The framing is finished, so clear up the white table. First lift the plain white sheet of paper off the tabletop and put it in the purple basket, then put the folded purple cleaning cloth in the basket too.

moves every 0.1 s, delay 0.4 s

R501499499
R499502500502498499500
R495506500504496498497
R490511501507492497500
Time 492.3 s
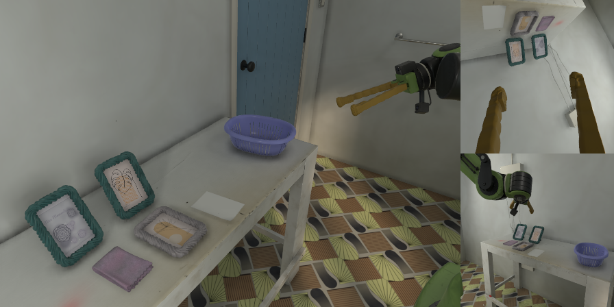C531 R570583444408538492499478403096e616480337

R487515501510489495497
R485518503511488494500
R483519502512487494500
R483519503512487494500
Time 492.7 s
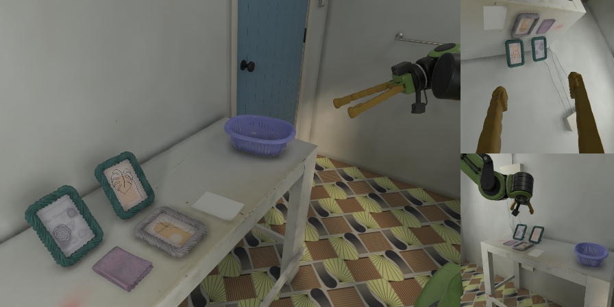C531 R568586444410541489505483402093e616480340

R483519503512487494496
R483518503512487494500
R483519503512487494497
R484519503512487494500
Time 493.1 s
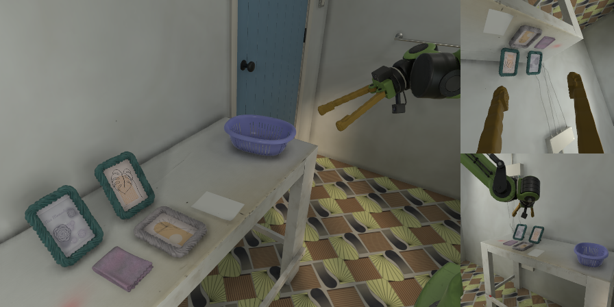C531 R561594445417551480522498403090e615481346

R484518503513487494500
R483518503513488494500
R483519503512488494496
R483519503512487494500
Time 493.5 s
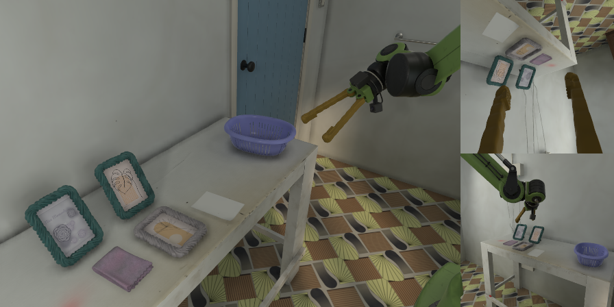C531 R553603447426562474542512410084e613481352

R484519504512487494497
R484518503512487494500
R484518503512487494500
R483519504513487494500
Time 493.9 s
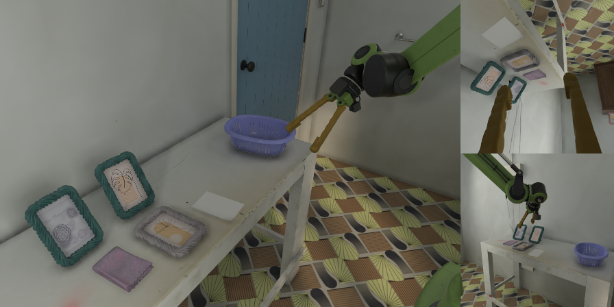C531 R545611448437573473559523423080e610482356

R483519504513488494496
R483518503512488494500
R483518504512487495497
R483518505512487495500
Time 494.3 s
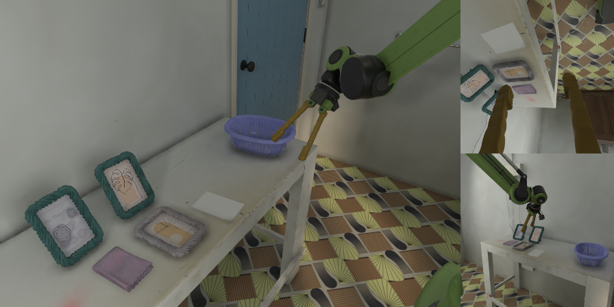C531 R538619450449583476575529441077e606483360

R484518504512487494500
R485517503513487494500
R485517504513487494496
R486517504512487494500
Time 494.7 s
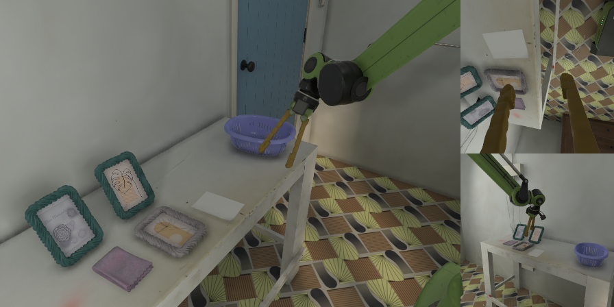C531 R530628452460590482587530461070e601485363

R486516504512487494497
R487515504512487495500
R488515504512487495500
R489515505512487494500
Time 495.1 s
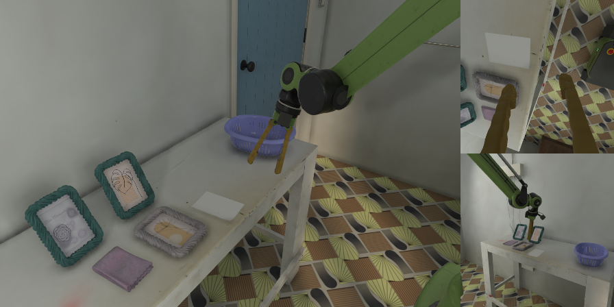C531 R523635454472596492595527484066e596486365

R490514504513487494496
R488517505513487494500
R486523506512487494500
R484528508511487494500
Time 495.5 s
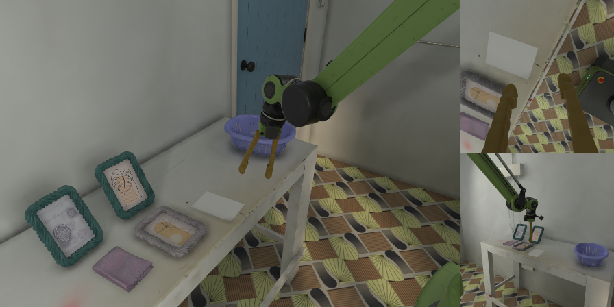C531 R518642456480598504598520507063e590488367

R487527508511488495497
R492521506510490496500
R496514504507493497500
R499507502504496498500
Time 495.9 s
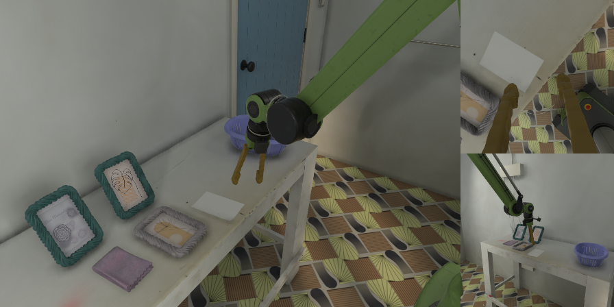C531 R512652459487597518596508528059e581491372

hold
hold
R501499500
hold
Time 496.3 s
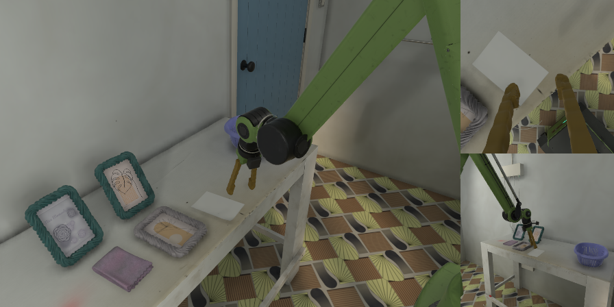C531 R509659461489596527592500539056e575495376

R500505501
R498515503
R496525507
R495531508
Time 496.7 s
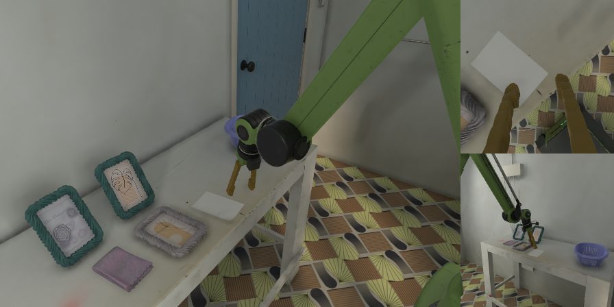C531 R509659461489596527592499539056e575495376

R496528507
R498523506
R499517505
R499514504
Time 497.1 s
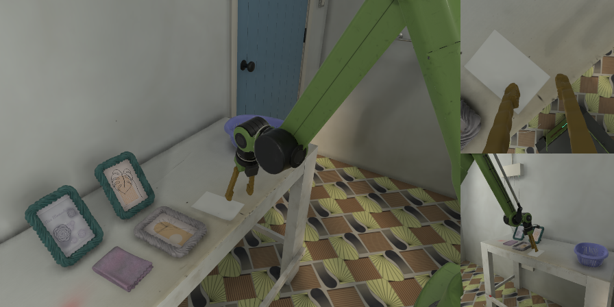C531 R508669463489596527592499539056e569501383

R499510502
hold
hold
R500505502500500499460
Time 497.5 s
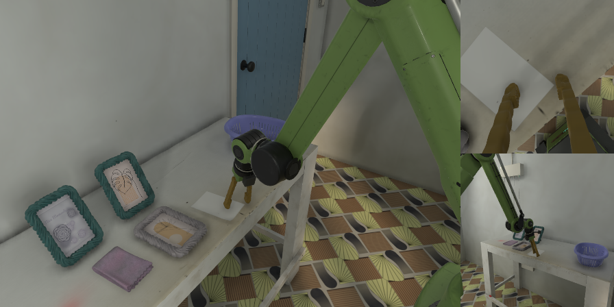C531 R506677466489596527592499539056e564507389

R499504502500500499460
R497504501501500499460
R496504500
R496503500501501499460
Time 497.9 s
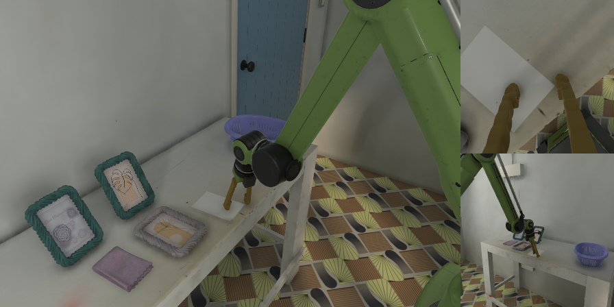C531 R507677465488596526592501540056e564507390

R496503500501501499490
R497504500501500499490
R498504500501500499490
R498504500500500499490
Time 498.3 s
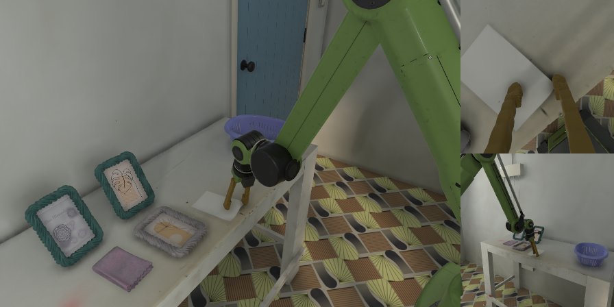C531 R505677465488596526592501539040e564507389

R499504500500500499490
R501504501501500499490
R502504501501500499490
R502504501501500499490
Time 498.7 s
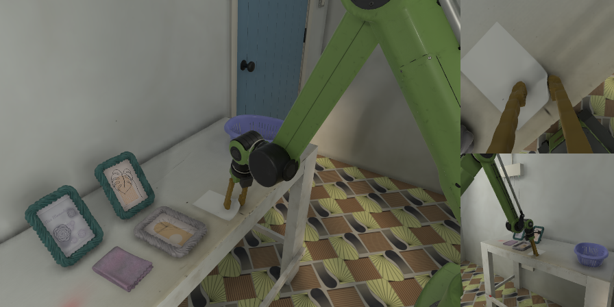C531 R504677465488596526592501539029e563507389

R502504502500500498490
R501504501500500498491
R500504500501500499493
R500504500501500500494
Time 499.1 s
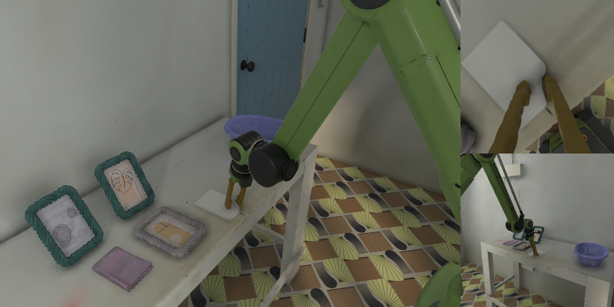C531 R504677465487596527592501539018e564507389

hold
hold
hold
hold
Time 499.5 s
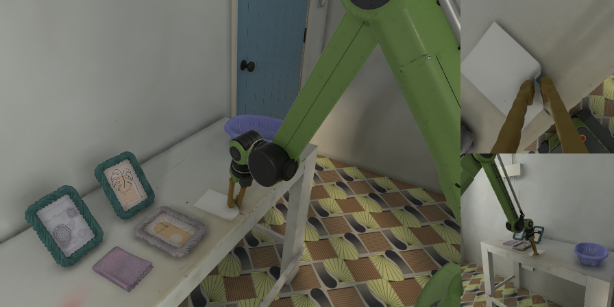C531 R504677465488596527592500539005e563507389

R500504500500500499490
hold
hold
R499502500
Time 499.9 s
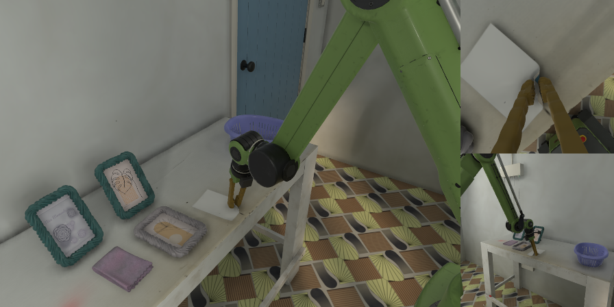C531 R504677465488596527592500539005e563507389

R499492500
R500479501
R502462502
R503451503
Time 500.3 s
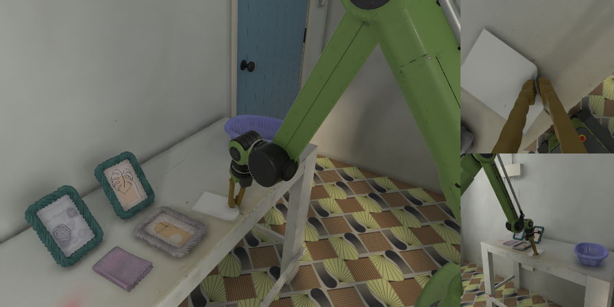C531 R504677465489596527592500539002e563507389

R503449505
R502452507
R502462507
R502473504
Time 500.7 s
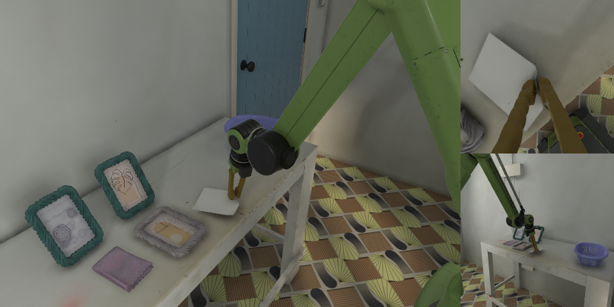C531 R504664466489596526592500539002e570499381

R502486502
hold
hold
hold
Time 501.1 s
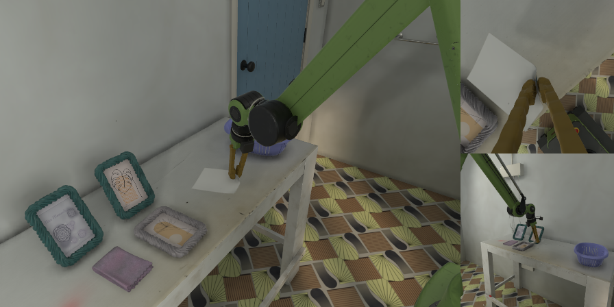C531 R505648468489596526592500539002e579493373

R501498500
hold
hold
R505494510500499500500
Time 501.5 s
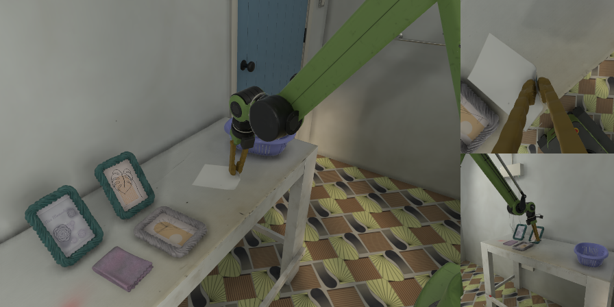C531 R505647469489596527592500539002e579492373

R509488522
R515482535501498501500
R518478542502497501500
R520477547502497501500
R520478550502497501500
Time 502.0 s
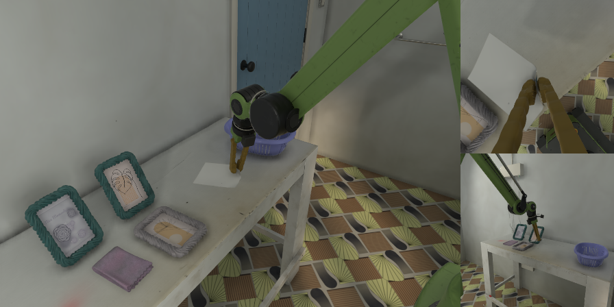C531 R507645473489596526592500540002e580492373

R520482551502497501500
R522485551503497501500
R521488552503497501500
R522491553503497500500
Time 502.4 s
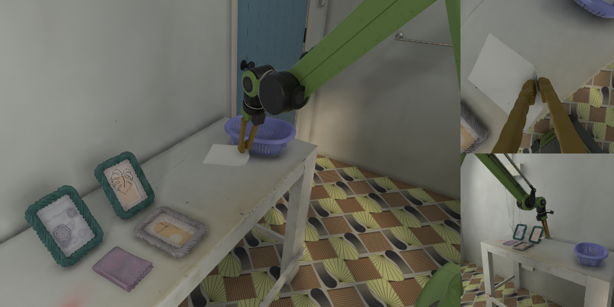C531 R514636492486595527590501544002e585493378

R522495553502497500500
R522498553502497501500
R522499553502498501500
R522500553502498501500
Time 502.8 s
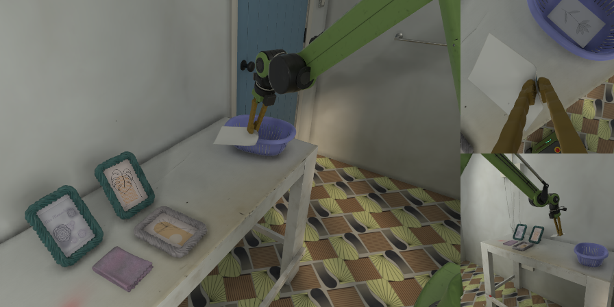C531 R523631514484595528588501548002e587497387

R522501553502497501500
R522504552503497501500
R521512549503497501500
R518523543502497500500
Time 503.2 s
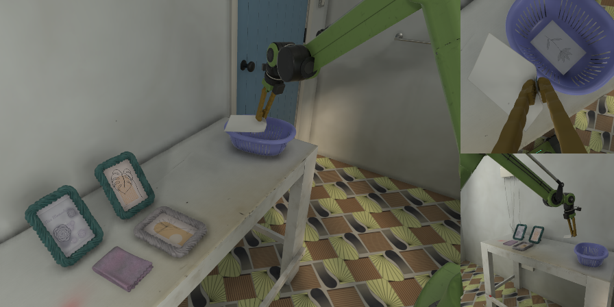C531 R531631537482594529586501552002e589504400

R513538532
R508549519501500500500
R505553509
R503551504
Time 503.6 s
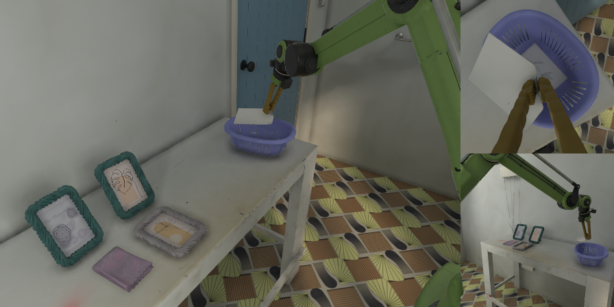C531 R540637558479593530583501556002e591515415

R502543501
R501534500
R501526500
R501521500500500500530
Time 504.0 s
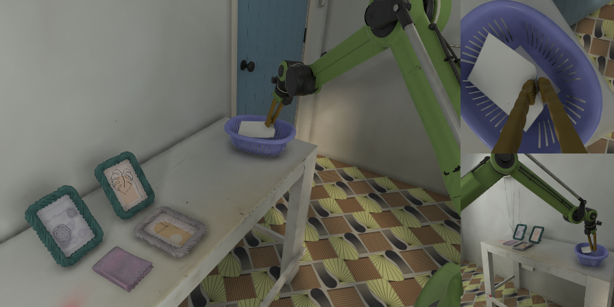C531 R542658563479593531583500556002e589527425

R501511499
R501503499
hold
hold
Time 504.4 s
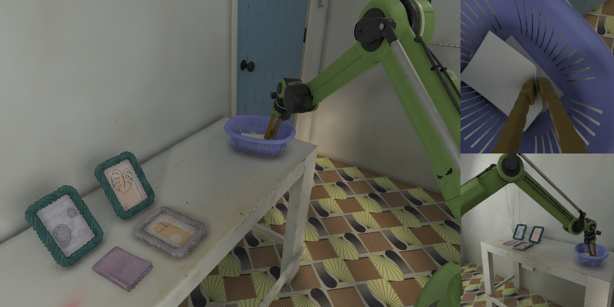C531 R542671564479593531583500555002e588534430

hold
hold
hold
hold
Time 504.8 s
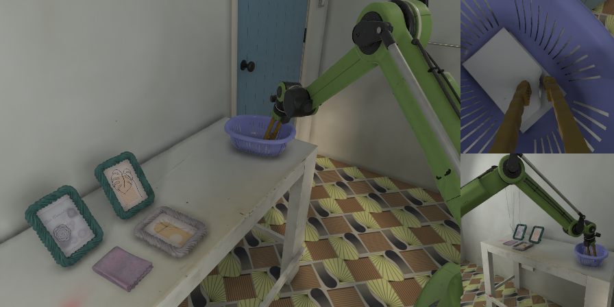C531 R542672564479593531583500555029e588535430

hold
hold
R501498500
R502497499
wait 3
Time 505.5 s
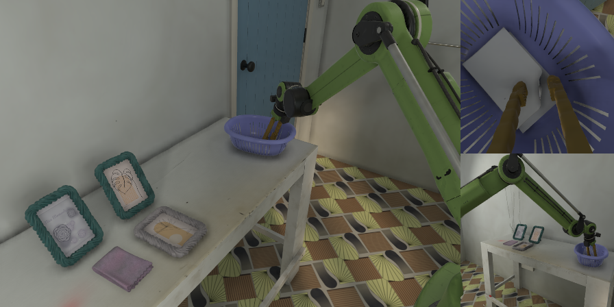C531 R542672564479593531583500555032e588535430

R500487500500499500500
R500472500500498500500
R501457499500497500500
R500450497500497500505
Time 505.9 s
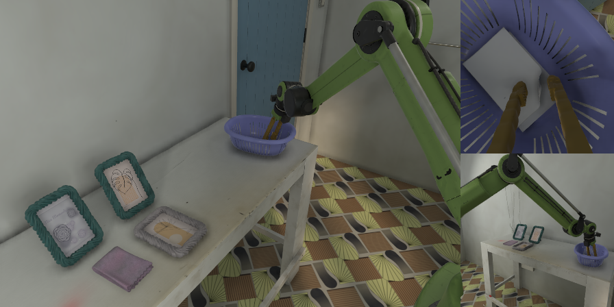C531 R542672563479593531583500555032e588534430

R496446491500497500500
R490449483500497500510
R482463471500496500500
R475479460500496500505
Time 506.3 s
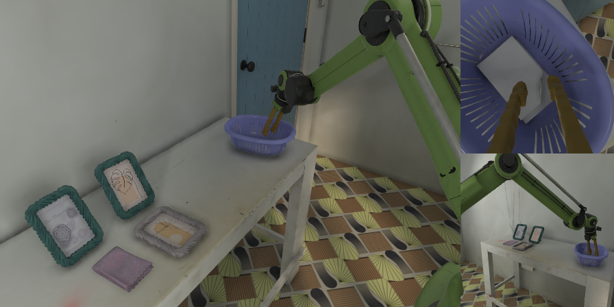C531 R542656563479593530581500558033e590527425

R471492453500496500500
R470498451499497500504
R470502451499497500500
R469503451499497500504
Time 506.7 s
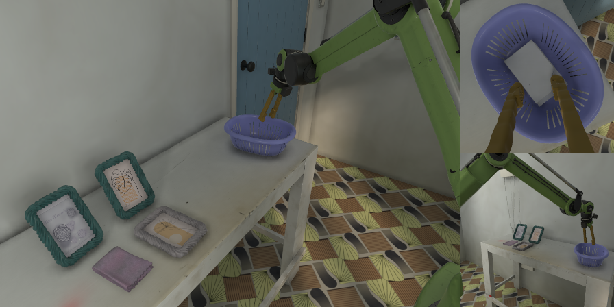C531 R535641552478593528578500562046e589515413

R470502451499496500500
R471502451499496500504
R470502451499496500500
R469502451499497500504
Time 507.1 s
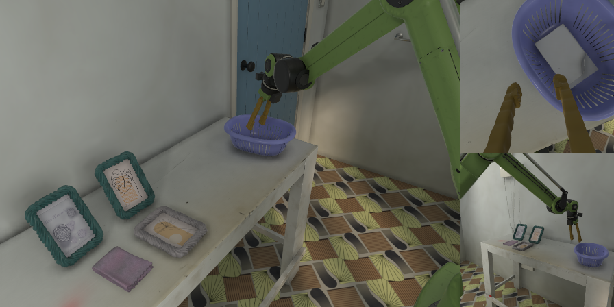C531 R522641532477593527575500566054e585507403

R470502451499497500500
R471502451499497500504
R471501451499496500500
R470501452499496500504
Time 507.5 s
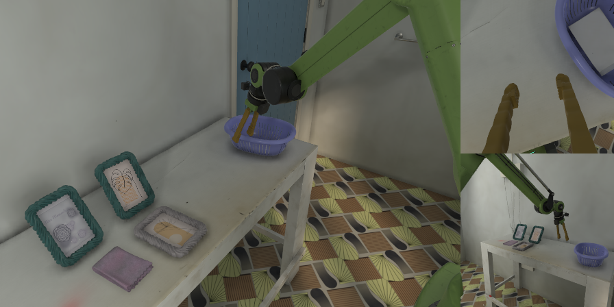C531 R509643511476594526572499569062e581502393

R470502451499496500500
R470502451499497500504
R470502451499497500500
R470502451499497500504
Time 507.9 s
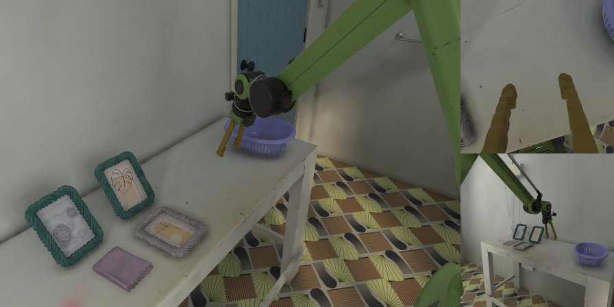C531 R496644491475594525568499573069e577498384

R470502451499496500500
R470502451499496500504
R470502451498497500500
R471502451498497500504
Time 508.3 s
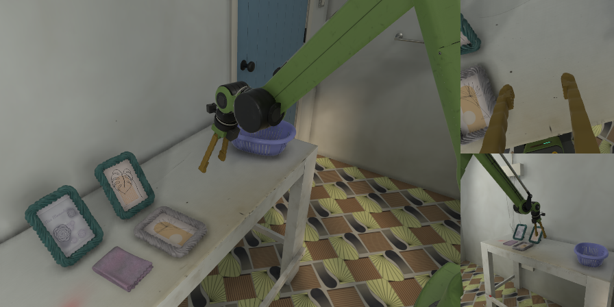C531 R483645470475594523565499576077e573496376

R471502452499496500500
R470502451499496500504
R470502450499496501500
R470502451499497501504
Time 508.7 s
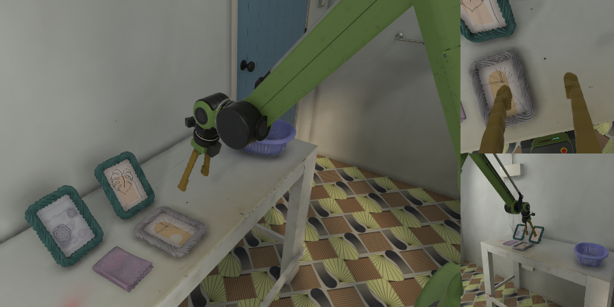C531 R470647450474594521562499579084e569495369

R470502451499497500500
R469504452499496500504
R468508453499496500500
R469512455499496500500
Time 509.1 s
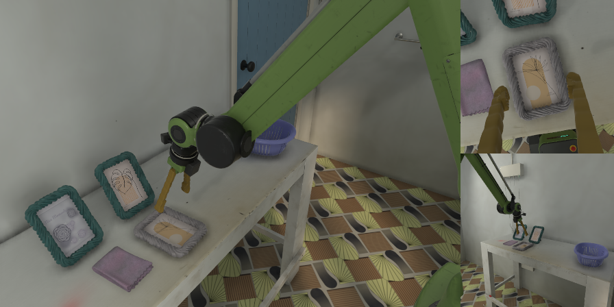C531 R458648430473594520558499582092e564495362

R468517459499496500500
R471520465499497500500
R477518475499498500500
R485514484
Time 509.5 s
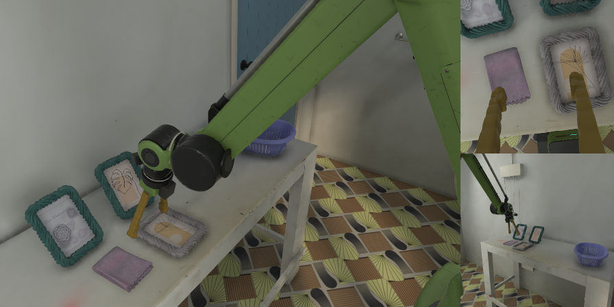C531 R444652410473595518554499584096e556497356

R493507493499499501500
hold
hold
R501498499
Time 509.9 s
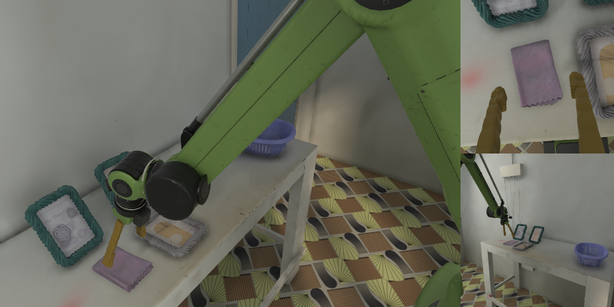C531 R434660399473595517551499586096e546503354

hold
hold
R499508502
R497518504
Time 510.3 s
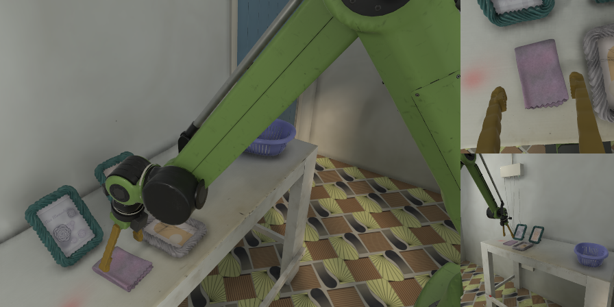C531 R433660398472595516550500586096e545503354

R494526505500499500500
R494527505
R495525505
R495520504500500499500
R496516503
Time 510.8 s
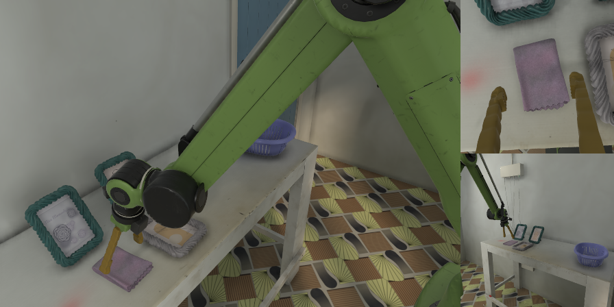C531 R432666400472595516550500586096e540508356

R497513502
R499507501
hold
hold
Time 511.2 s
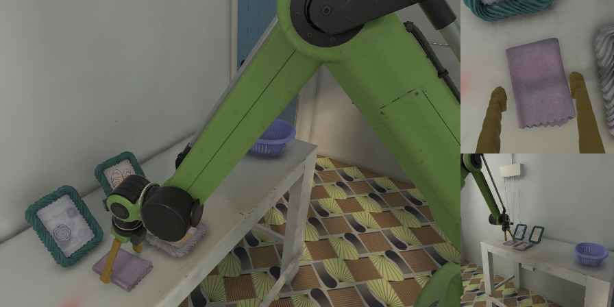C531 R430676402473595516550500587096e533514359

R499500500500500500490
R498500500500500501490
R498500501500500501490
hold
R499500499499500500460
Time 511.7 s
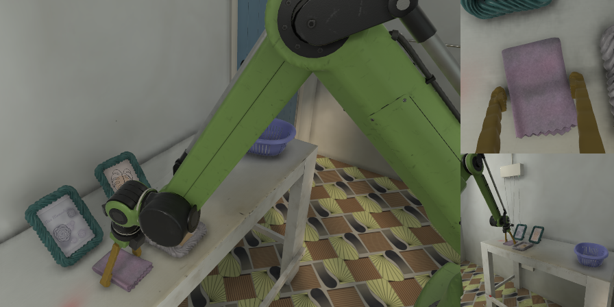C531 R429678402473595516550500587096e532515360

R499500499500500500490
R499500499500500501490
R499500500500500501490
R500500501500500500490
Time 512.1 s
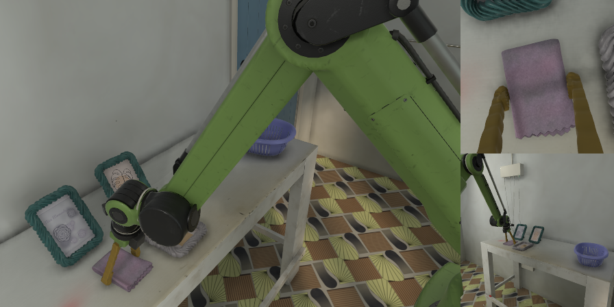C531 R429678403473595516550499587087e532515360

R499500499500499500490
R500501499500500500490
R500501501500500500490
R500501500500500500490
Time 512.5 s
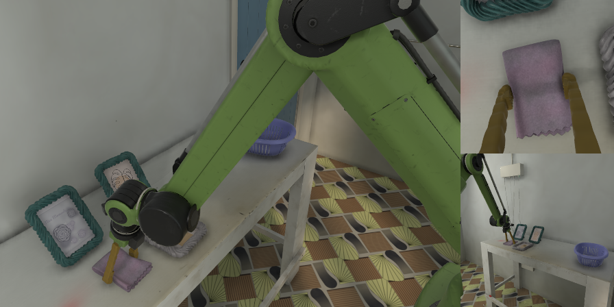C531 R429678403473595516550499587072e532515360

R500502500500500501490
R499502499500500501490
R499502499500500500490
R498502497499500500490
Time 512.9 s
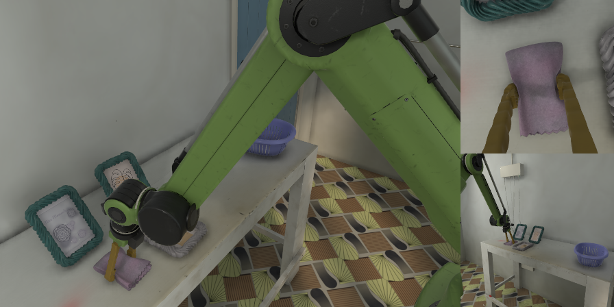C531 R429677402473595516550499587055e533515360

R499502499499500500490
R499502499500500500490
R498503498500500501490
R499503499500500501490
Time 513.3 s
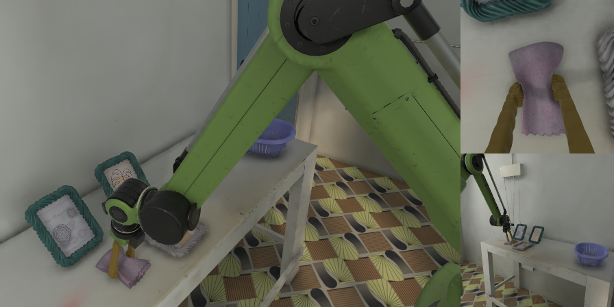C531 R429677402473595516550499587041e533515360

R500503499500500500490
R499503499499500500490
R500503500499500500490
R499503499500500500491
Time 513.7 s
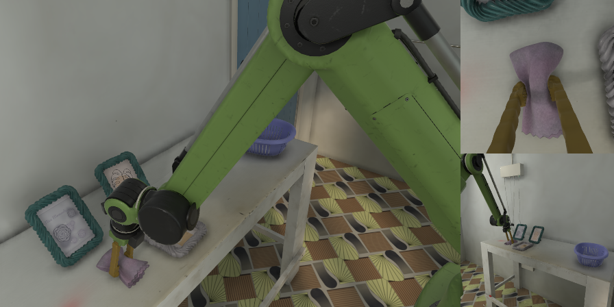C531 R429677403473595516550499587028e533515360

R498503498500500500492
R499503498500500501493
R499503499500500501494
R499498498500500500494
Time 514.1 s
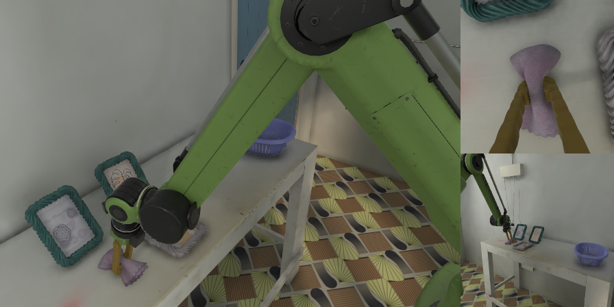C531 R429677403473595516550500587016e533515360

R499489498499500500494
R502475501
R506462504
R507458507
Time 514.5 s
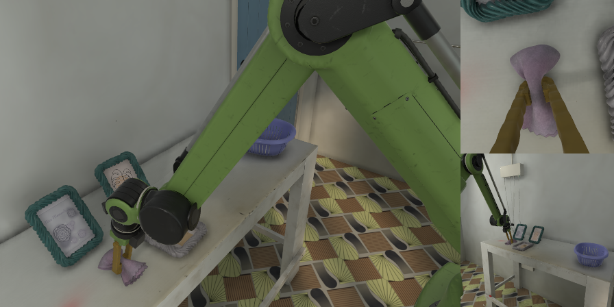C531 R429677403473595516550500587012e533515360

R508460511
R509467512
R508477510
R504487506
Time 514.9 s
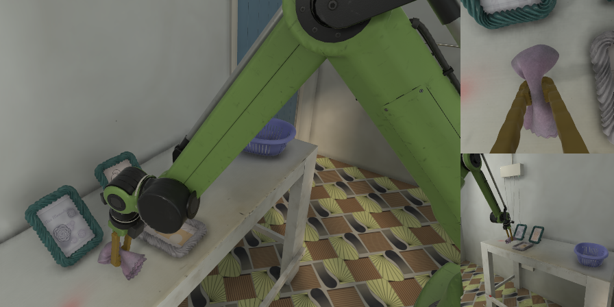C531 R430666404473595515550501587011e541507358

R502494502
R501498500501500500500
hold
hold
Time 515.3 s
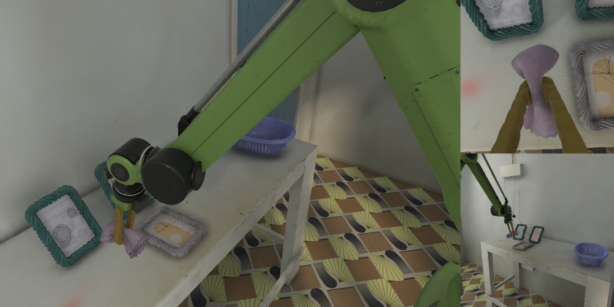C531 R433654408473595515550501587011e549502357

R507496508
R515493519
R524491531500499501500
R529490539
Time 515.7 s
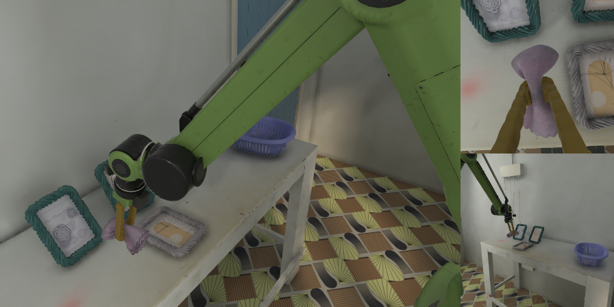C531 R433654409473595516550500587011e549502357

R532489544501499500500
R532490545501499500500
R532491546501499500500
R532491546501499500500
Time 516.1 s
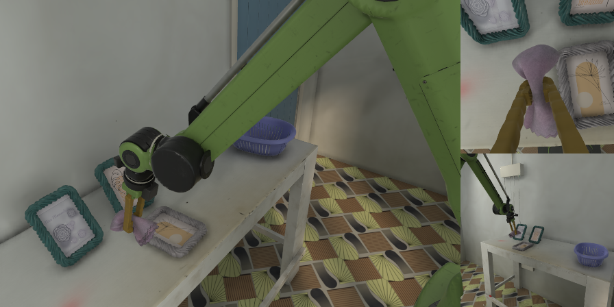C531 R440652418472595515549501587011e555499361

R532492546501499500500
R532493546501499500500
R531494547501498500500
R530494547
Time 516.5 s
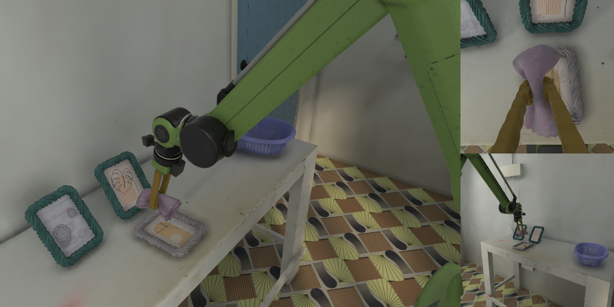C531 R453648437471595515547501588011e562497367

R530495547501499501500
R531495547502499501500
R531496547
R530496547501499500500
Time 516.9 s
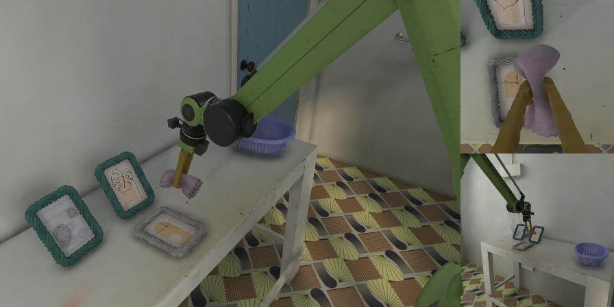C531 R466646457470594514545501589011e568497375

R529497548
R530497548501499500500
R530497547501498500500
R530497547
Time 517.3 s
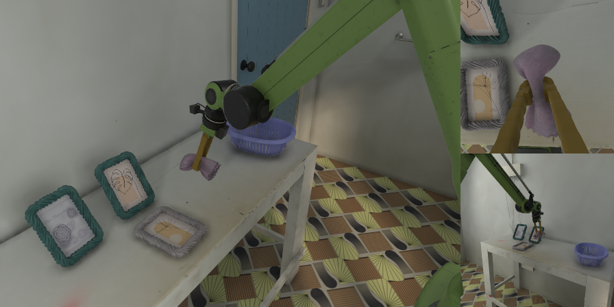C531 R479644477469594515544500590011e572499383

R530497547501499500500
R529497548501499501500
R530497548
R530497548501499500500
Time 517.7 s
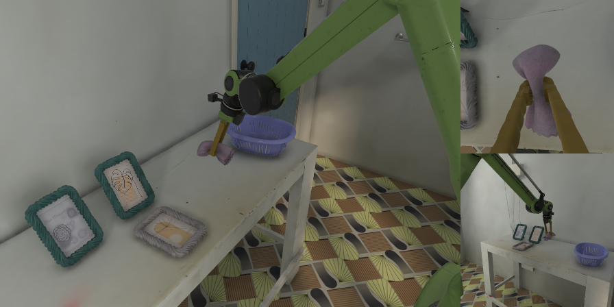C531 R491643497468594514542501591011e576503392

R530497547502498500500
R530497547
R530498547501499501500
R529498547501499501500
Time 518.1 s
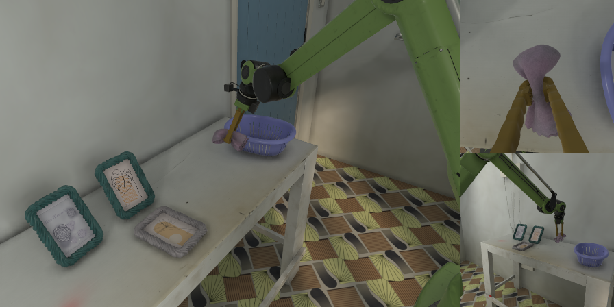C531 R503643517467594513540501591011e580508402

R530499548501499500500
R530502547501499500500
R527513543
R523526536502499501500
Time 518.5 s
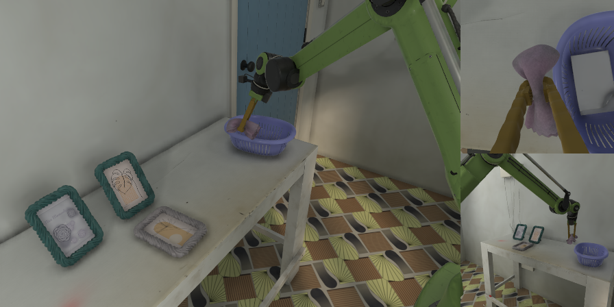C531 R515642537466593513538501592011e584516413

R515539524
R509546512
R504543504500500499500
R502536501
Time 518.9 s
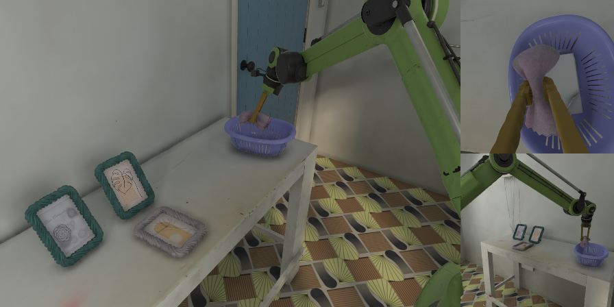C531 R526646556466593513537501593011e588528425

R501527500
R501520499500500500535
R501511500
hold
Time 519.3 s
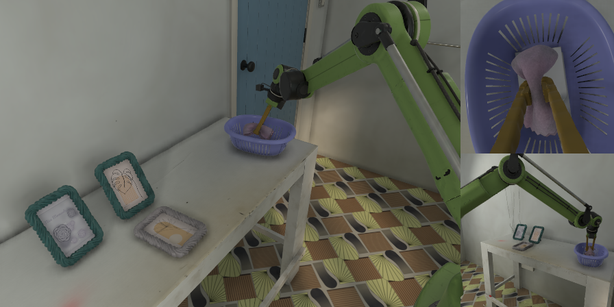C531 R529664561465593514536500593011e587538433

hold
hold
hold
hold
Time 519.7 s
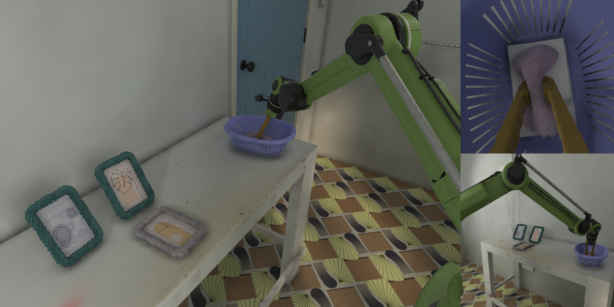C531 R529672562465593514536500593020e587542434

hold
hold
hold
R503489499500500500506
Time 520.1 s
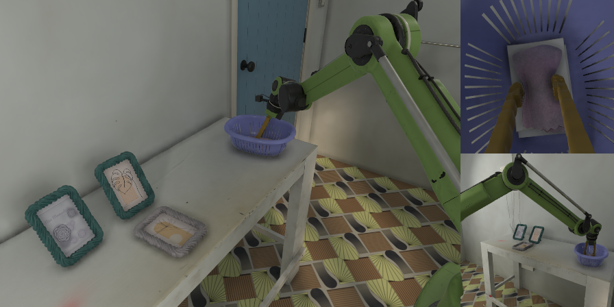C531 R529672562466593513536500593046e587542434

R504478498500500500518
R507465497
R509458497500500500532
R512453495
R514452494500500500530
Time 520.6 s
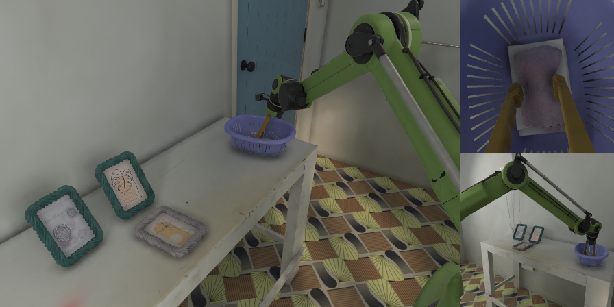C531 R530667561466593513536500593047e587539433

R514455494
R513460495500500500517
R510469496
R507479497
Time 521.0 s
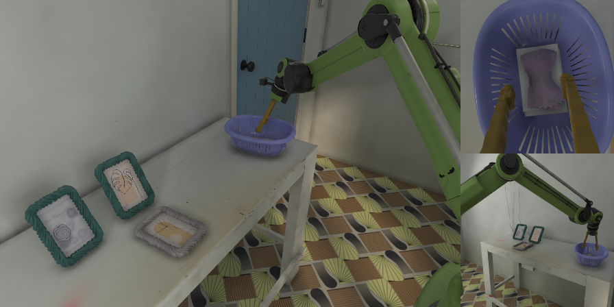C531 R535649560466593513536500593080e591528426

R504489499
hold
hold
hold
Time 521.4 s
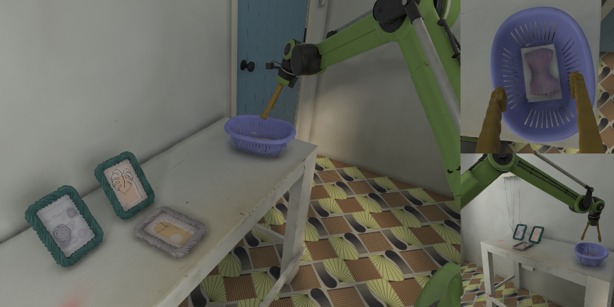C531 R539636558466593513536500593096e594521421

hold
hold
hold
hold
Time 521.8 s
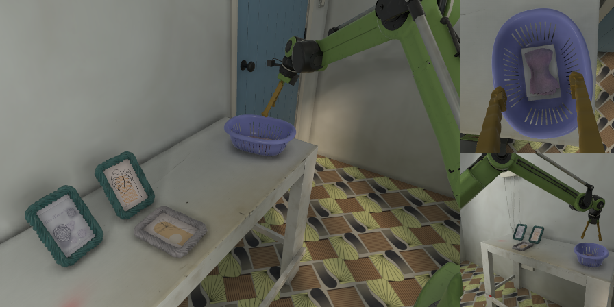C531 R539635558466593513536500593096e594521421

hold
hold
hold
hold
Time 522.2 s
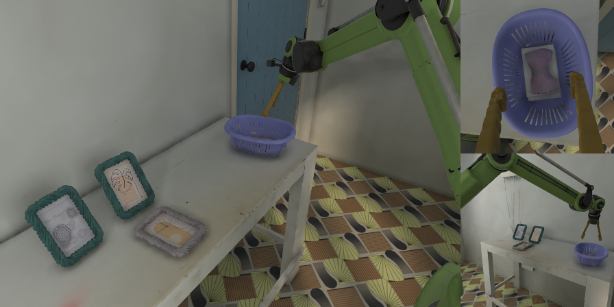C531 R539635558466593513536500593096e594521421

hold
hold
hold
hold
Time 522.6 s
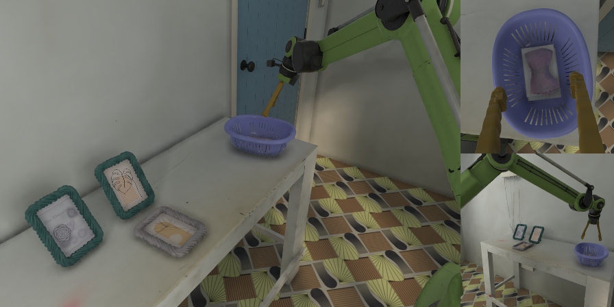C531 R539635558466593513536500593096e594521421

done
